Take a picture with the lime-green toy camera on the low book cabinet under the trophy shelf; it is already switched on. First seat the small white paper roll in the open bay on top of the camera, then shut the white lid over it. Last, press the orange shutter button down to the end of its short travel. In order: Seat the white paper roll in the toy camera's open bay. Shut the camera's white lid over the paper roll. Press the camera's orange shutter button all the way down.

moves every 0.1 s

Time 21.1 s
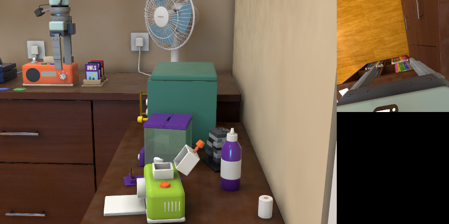C515 R409557618500600500504500600110e356482605

hold
B501499500
B505496500
B509492500
B514488500
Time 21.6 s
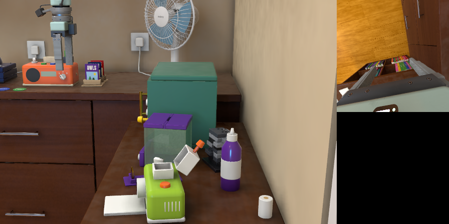C515 R411557617500600500504500600110e358482603

B519484500
B523480500
B527477501
B531473501
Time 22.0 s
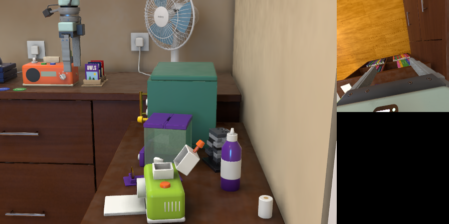C515 R420557608500600500504500600110e368482594

B535470500
B538467500
B541464501
B544462501
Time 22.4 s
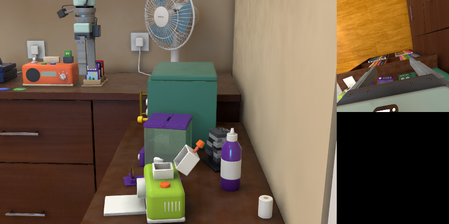C515 R436557593500600500504500600110e383482579

B547460500
B549458500
B551456501
B552455501
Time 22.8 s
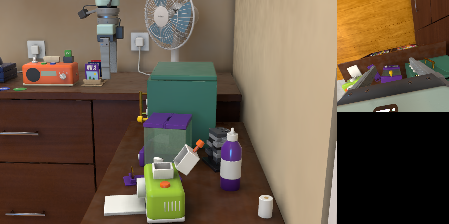C515 R457557574500600500504500600110e404482560

B553454501
B554453500
B555452500
B555453501
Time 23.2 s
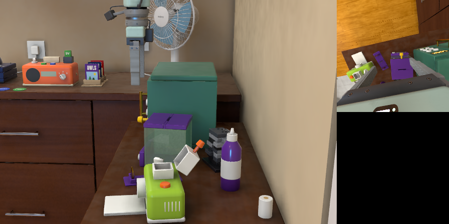C515 R480557552500600500504500600110e427482538

B554453501
B553454501
B552455501
B551456500
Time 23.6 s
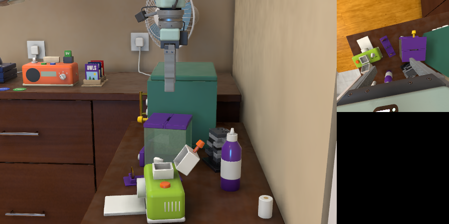C515 R503557532500600500504500600110e450482517

B548458500
B546460501
B544463501
B541465500
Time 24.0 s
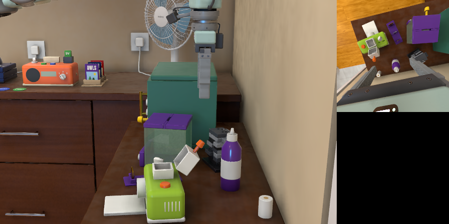C515 R523557513500600500503500600110e470482499

B537467500
B534470501
B530474501
B526478500
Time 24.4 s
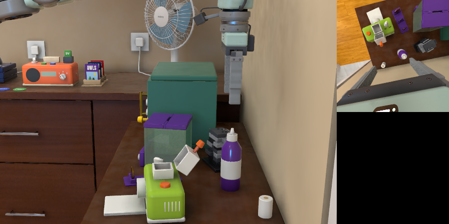C515 R538557500500600500503500600110e485482485

B522481500
B518485500
B513489500
B508493500
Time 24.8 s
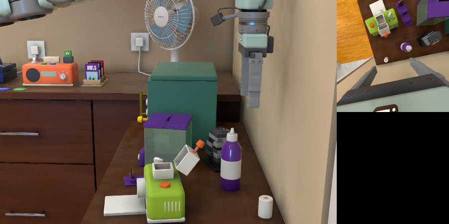C515 R546557492500600500503500600110e493482478

B504496500
hold
hold
hold
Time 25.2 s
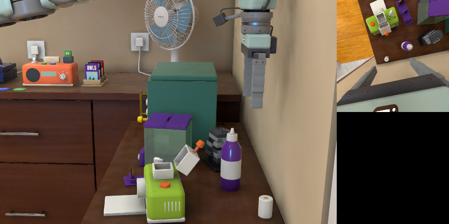C515 R547557492500600500503500600110e494482477

hold
R501506498500499499460
R503515495500499497460
R505529490500498495460
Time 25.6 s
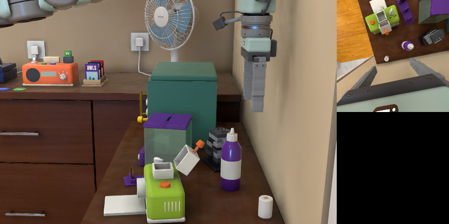C515 R547560490502600500503500600110e493485476

R508539488501496492500
R510546486501496490500
R509550484501495490500
R511550484501495489500
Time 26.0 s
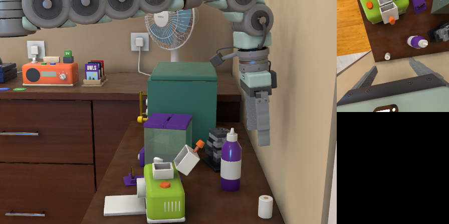C515 R551579485513599500496500600102e489500468

R511550484501495488460
R509548486501496489466
R507543488501497492500
R505533492500498495500
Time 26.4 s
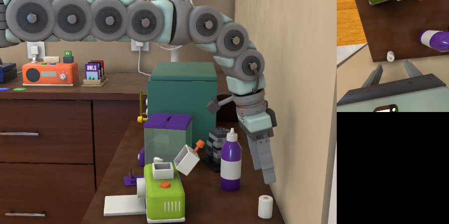C515 R554599478525597502491500600066e485511462

R503522497
R502510500
hold
hold
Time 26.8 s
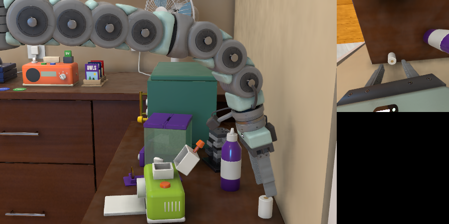C515 R555605478527596502490500599059e485514462

hold
R499505500500500500488
R499511499
R499516500
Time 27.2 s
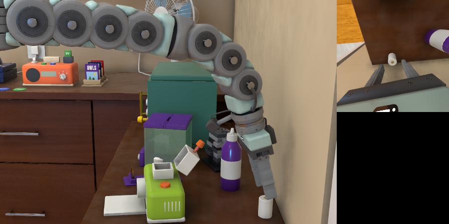C515 R555607477527596502490500599057e485515462

R500517500
R501515501
R501511500
hold
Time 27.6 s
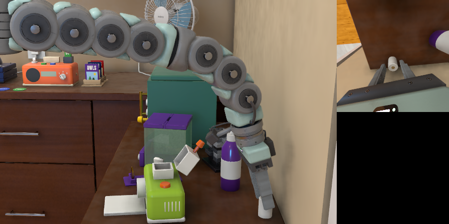C515 R555614477527596503490500599047e486520463

R500501500
hold
R500500500500500500481
hold
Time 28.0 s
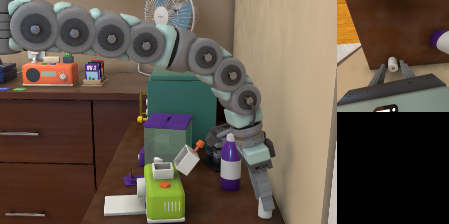C515 R555614477527596502490500599047e486520463

hold
hold
hold
hold
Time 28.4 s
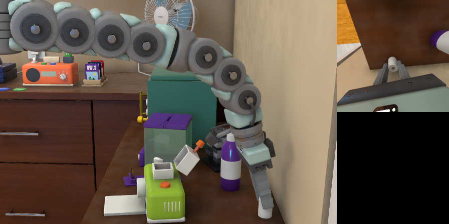C515 R555614477527596502490500599030e486520463

R500499500
R500494500
R501486500500500500497
R501473499
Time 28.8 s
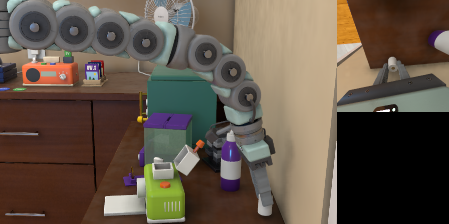C515 R555611478527596502490500599030e486518463

R501461499
R500453500
R498451501
R499448500
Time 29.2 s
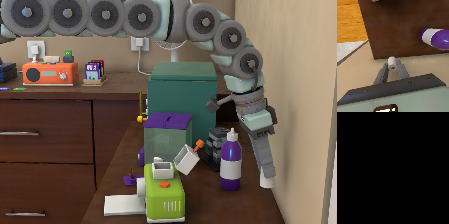C515 R555593477528596502490501599030e483507460

R497448500
R495453500
R495457501
R496469500
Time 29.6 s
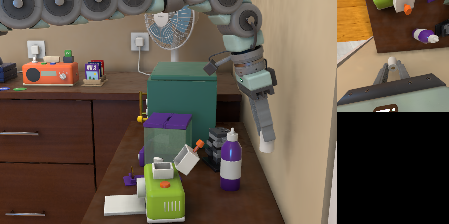C515 R553572477528596502490501599030e480498458

R498480500
R499491500
hold
hold
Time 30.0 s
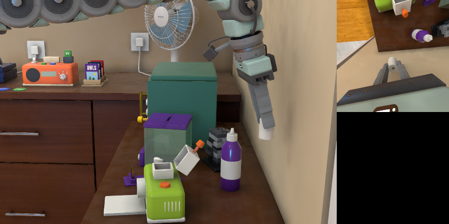C515 R553567477528596502490500599030e480496458

hold
B497501500
B487502500
B474504500
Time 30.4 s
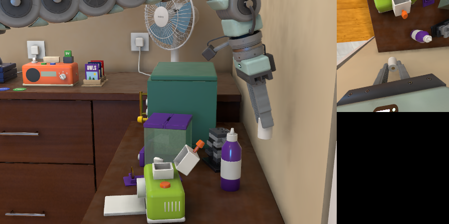C515 R551566478528596502490500599030e478495459

B462507500
R498501501 B452509500
B445510500
B441510500
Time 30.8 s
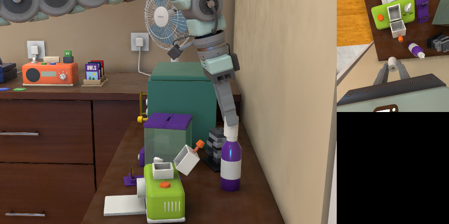C515 R531567482527596502490500599030e458496463

B440510500
B443510501
B448509501
B457508500
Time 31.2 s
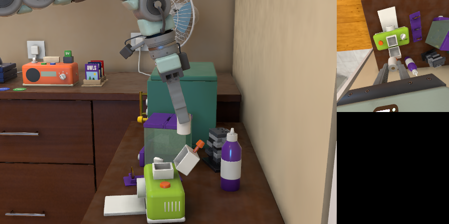C515 R505567488527596503490500599030e433496468

B468506500
B481503500
B493501500
hold
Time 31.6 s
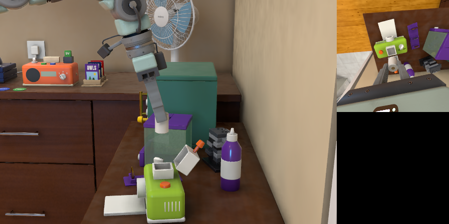C515 R495567490527596502490500599030e423496470

hold
hold
hold
R500501500
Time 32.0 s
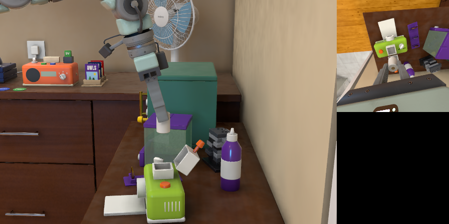C515 R496567490527596502490500599030e423496470

R500506500
R500512500
R500524500
R500533500
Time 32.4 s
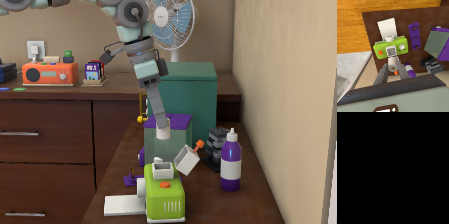C515 R496572490527596502490500599030e424498471

R499536500
R500534501
R499528501
R500519501
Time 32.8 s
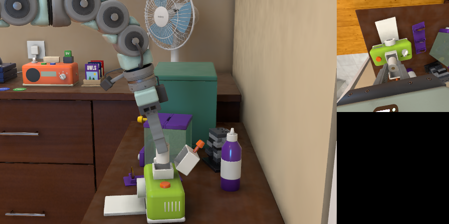C515 R496587490527596503490500599030e424504471

R500514499
R499514499
R499514499
R501511500500500500511
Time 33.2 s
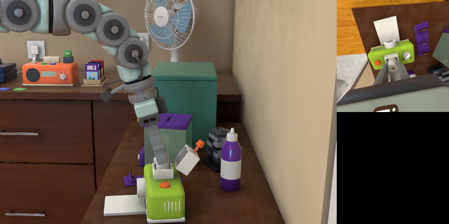C515 R495593490527596502490500599030e425507472

R501505500
hold
hold
hold
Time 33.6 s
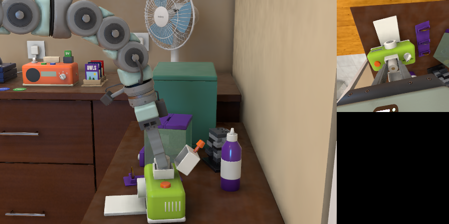C515 R496594490527596502490500599040e425508472

R500500500
R500499500
R500494500
R500488500
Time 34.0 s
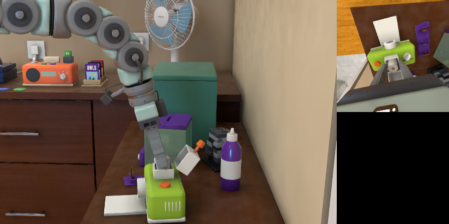C515 R496593490527596502490500599041e425507472

R501479500
R501473500
R503475500
R508482501500500500487
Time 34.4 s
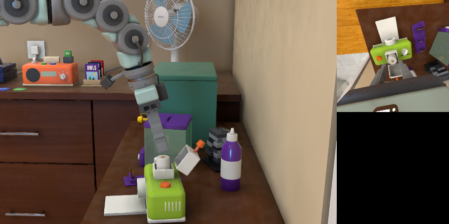C515 R496584489527596502490501599041e424503471

R521488504501500496500
R531493504501500493500
R535498504501500491500
R535501505501500491500
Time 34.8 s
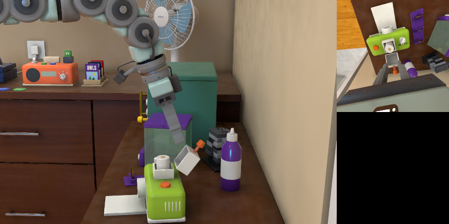C515 R508580491535594504490500599028e429502473

R527507503500500494500
R521510502500500496500
R513512501
R507511500
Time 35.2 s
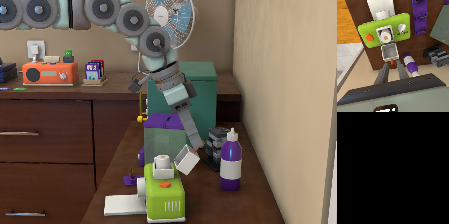C515 R517584492540592504490500599028e434506477

R504506500
hold
hold
hold
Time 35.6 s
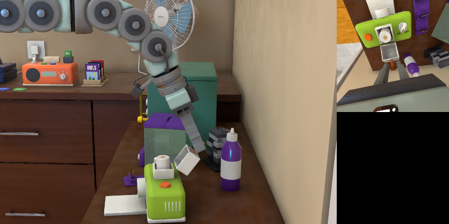C515 R518585492540591504490500599028e435507477

R500500500500500500488
hold
hold
hold
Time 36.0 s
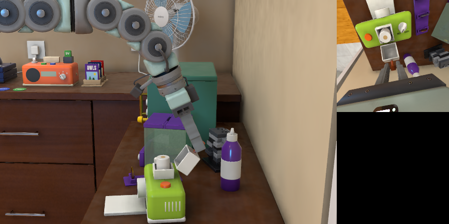C515 R518585492540591504490500599019e435507477

hold
hold
R499499500
R495496499500500501500
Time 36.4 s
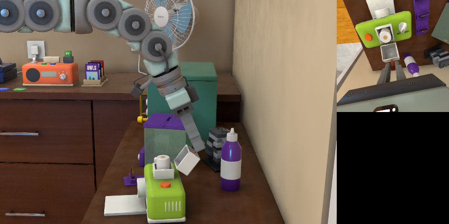C515 R517585492540591504490500599017e434507477

R490492499500500503500
R484489499500500505500
R478488498499500506500
R475490497499500507500
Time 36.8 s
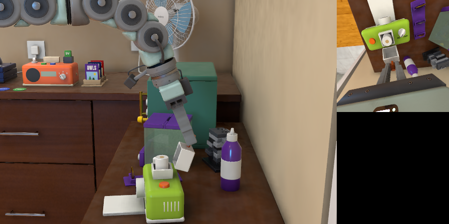C515 R511581491535594503490500599018e432503475

R473494497499500507500
R472498497500500507500
R472503497500500507500
R472508497499500508500
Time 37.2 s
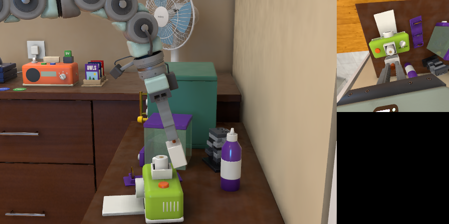C515 R500579490527596503490500599018e428501473

R473513498499500508500
R475517498500500507500
R477521498500500507500
R482521498499500507500
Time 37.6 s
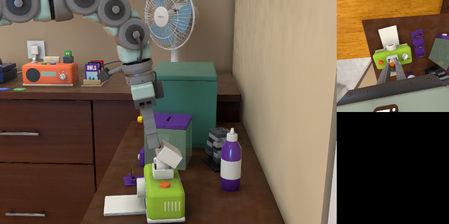C515 R490584489517598502490500599018e425503471

R486519499499500506504
R491515499500500505500
R494511500500500504500
R498505500
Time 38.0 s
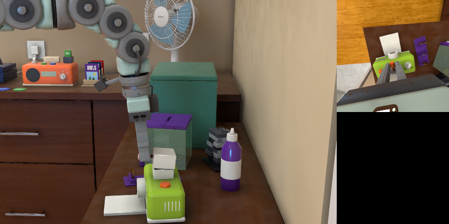C515 R485591489510600501490500599022e427505472

hold
R500500500
hold
hold
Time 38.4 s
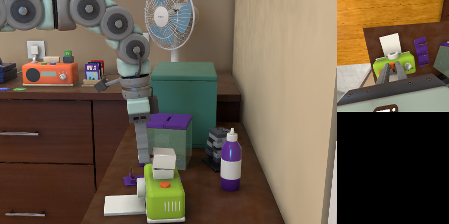C515 R485592489509600501490500599022e427506472

hold
hold
hold
R501500500
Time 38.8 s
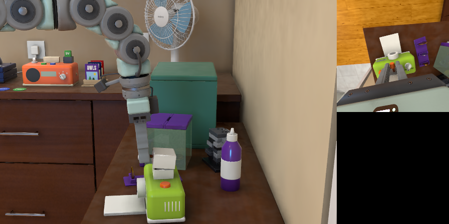C515 R485592489509600501490500599022e427506472

hold
hold
hold
R499494500
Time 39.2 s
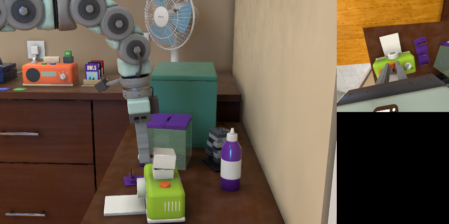C515 R485592489509600501490500599022e427506472

R498488500
R498486499
R498487499500500501500
R498492499
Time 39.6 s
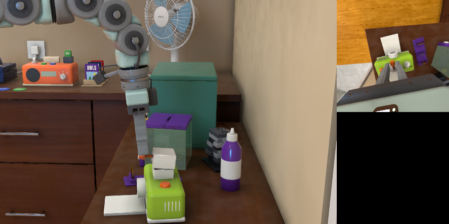C515 R485586488509600501490500599022e426503472

hold
hold
R500501501500500500478
hold
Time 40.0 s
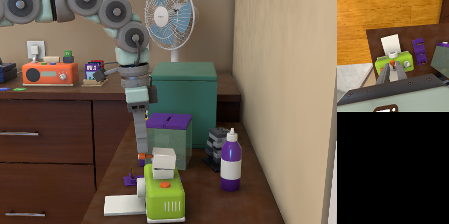C515 R484586489509600501490500599022e426503472

hold
hold
hold
hold
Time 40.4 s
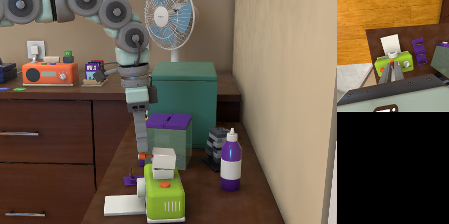C515 R484586489509600501490500599007e426503472

hold
hold
hold
R500504499
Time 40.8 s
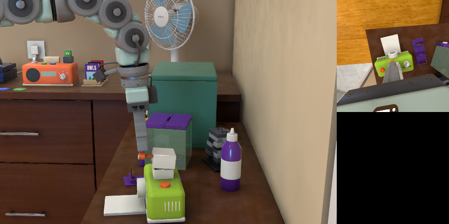C515 R484586489509600501490500599000e426503472

R500507499
R499509500
R499508500
R499508500
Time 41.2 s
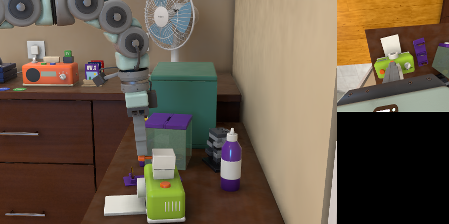C515 R484588488509600501490500599000e426504472

R499510500
R499511500
R498512500
R497515500
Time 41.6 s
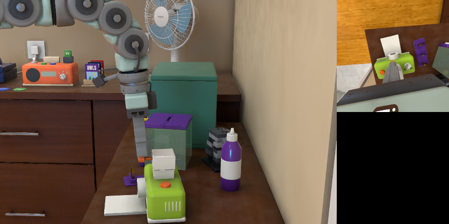C515 R484589488509600501490500599000e425504472

R497517500
hold
hold
R497511500
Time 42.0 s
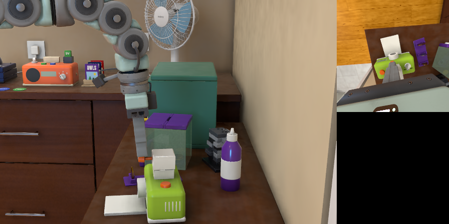C515 R484589488509600501490500599000e425504471

R498505500
R499498499
R501491496
R505490487499500499500
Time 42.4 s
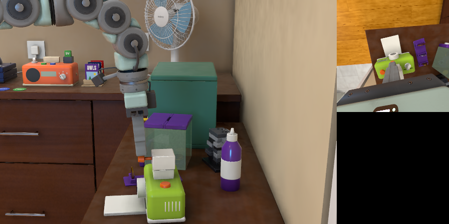C515 R484587488509600501490500599000e426504471

R507495478499500498500
R507502472499500498500
R511505472499500498500
R518510481
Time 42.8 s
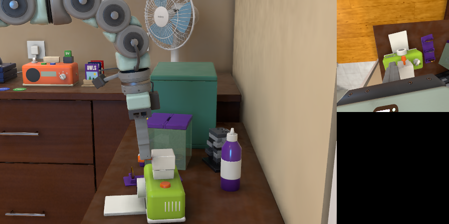C515 R487587477511599500490502599000e426503465

R523516491500500499500
R523520499
R520521502
R513520503
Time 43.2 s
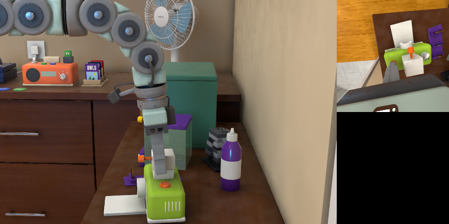C515 R496595475511599500490501599000e434508468

R506517502
R501514500
R500511500
R499509501
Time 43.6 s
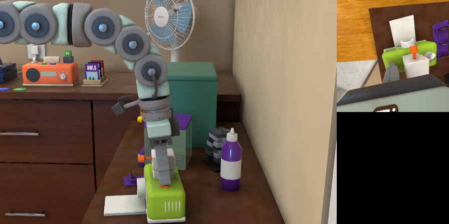C515 R498601475512599500490502599000e436512470

R498509501
R498510501
hold
hold
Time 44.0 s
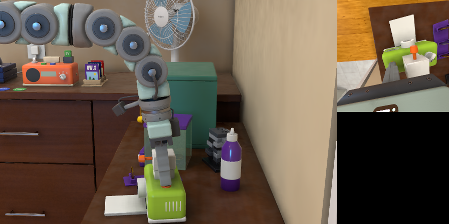C515 R498601475512599499490502599000e436512470

hold
R497503501
R497495501
R496480501
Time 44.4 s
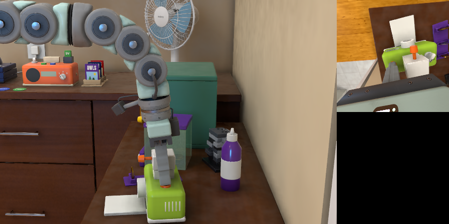C515 R497600475512599499490502599000e435512470

R494465500500500500540
R488456500500500500540
R481455501500500500540
R476458501500500501540
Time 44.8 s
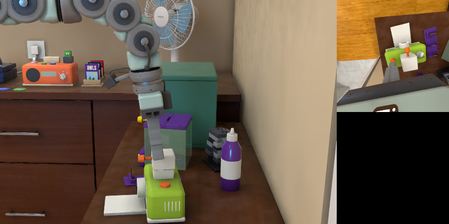C515 R492584475513599499490503599000e429501466

R477463501501500501540
R483473501501500501540
R490482500501500501540
R494492501500500501540
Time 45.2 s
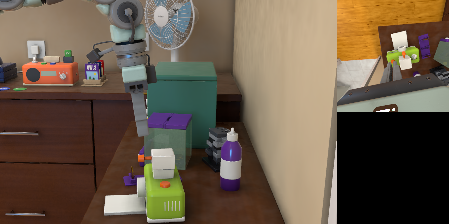C515 R485572476513599499490502599010e422496463

R498498500500500501540
R500500501500500501540
R501499500500500500540
R500500500500500500540
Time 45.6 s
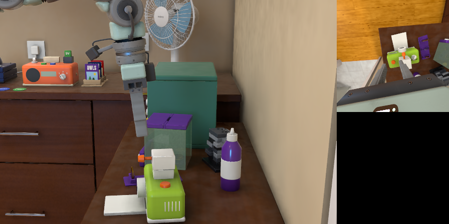C515 R485571476512599499490502599046e422496463

R499500500500500500540
R500500501500500500540
R500500500500500500540
R500500500500500500537
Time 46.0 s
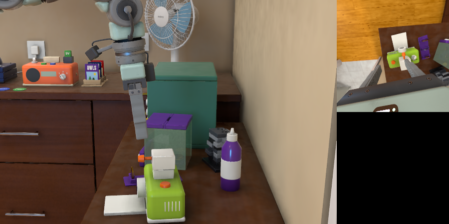C515 R485571476512599499490502599082e422496463

hold
hold
hold
hold
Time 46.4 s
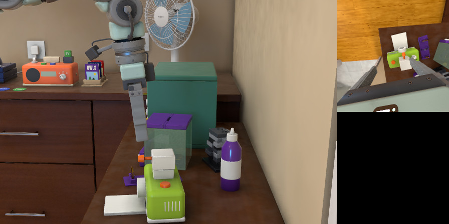C515 R484571476512599499490502599110e422496463

hold
hold
hold
hold
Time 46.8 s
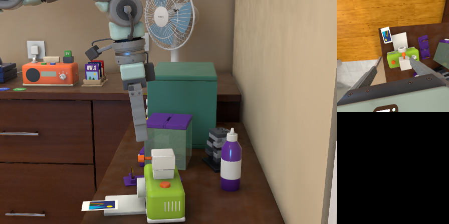C515 R484571476512599499490502599110e422496463

hold
hold
hold
hold
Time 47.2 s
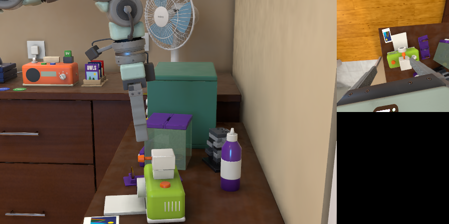C515 R485571476512599499490502599110e422496463

hold
hold
hold
hold
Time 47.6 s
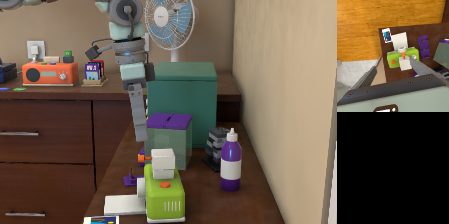C515 R484571476512599499490502599110e422496463

hold
hold
hold
hold
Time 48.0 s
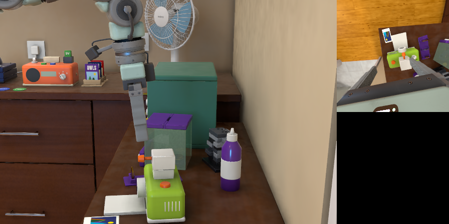C515 R484571476512599499490502599110e422496463

hold
hold
hold
hold
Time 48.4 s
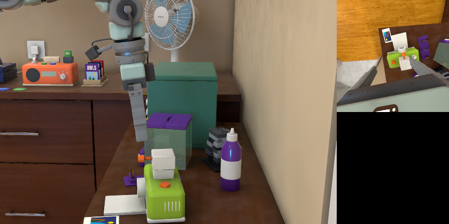C515 R484571476512599499490502599110e422496463

hold
hold
hold
hold
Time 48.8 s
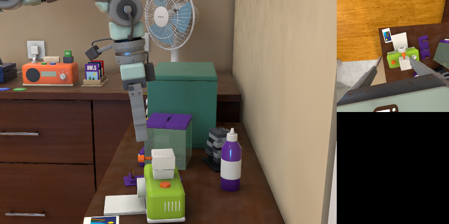C515 R484571476512599499490502599110e422496463

done
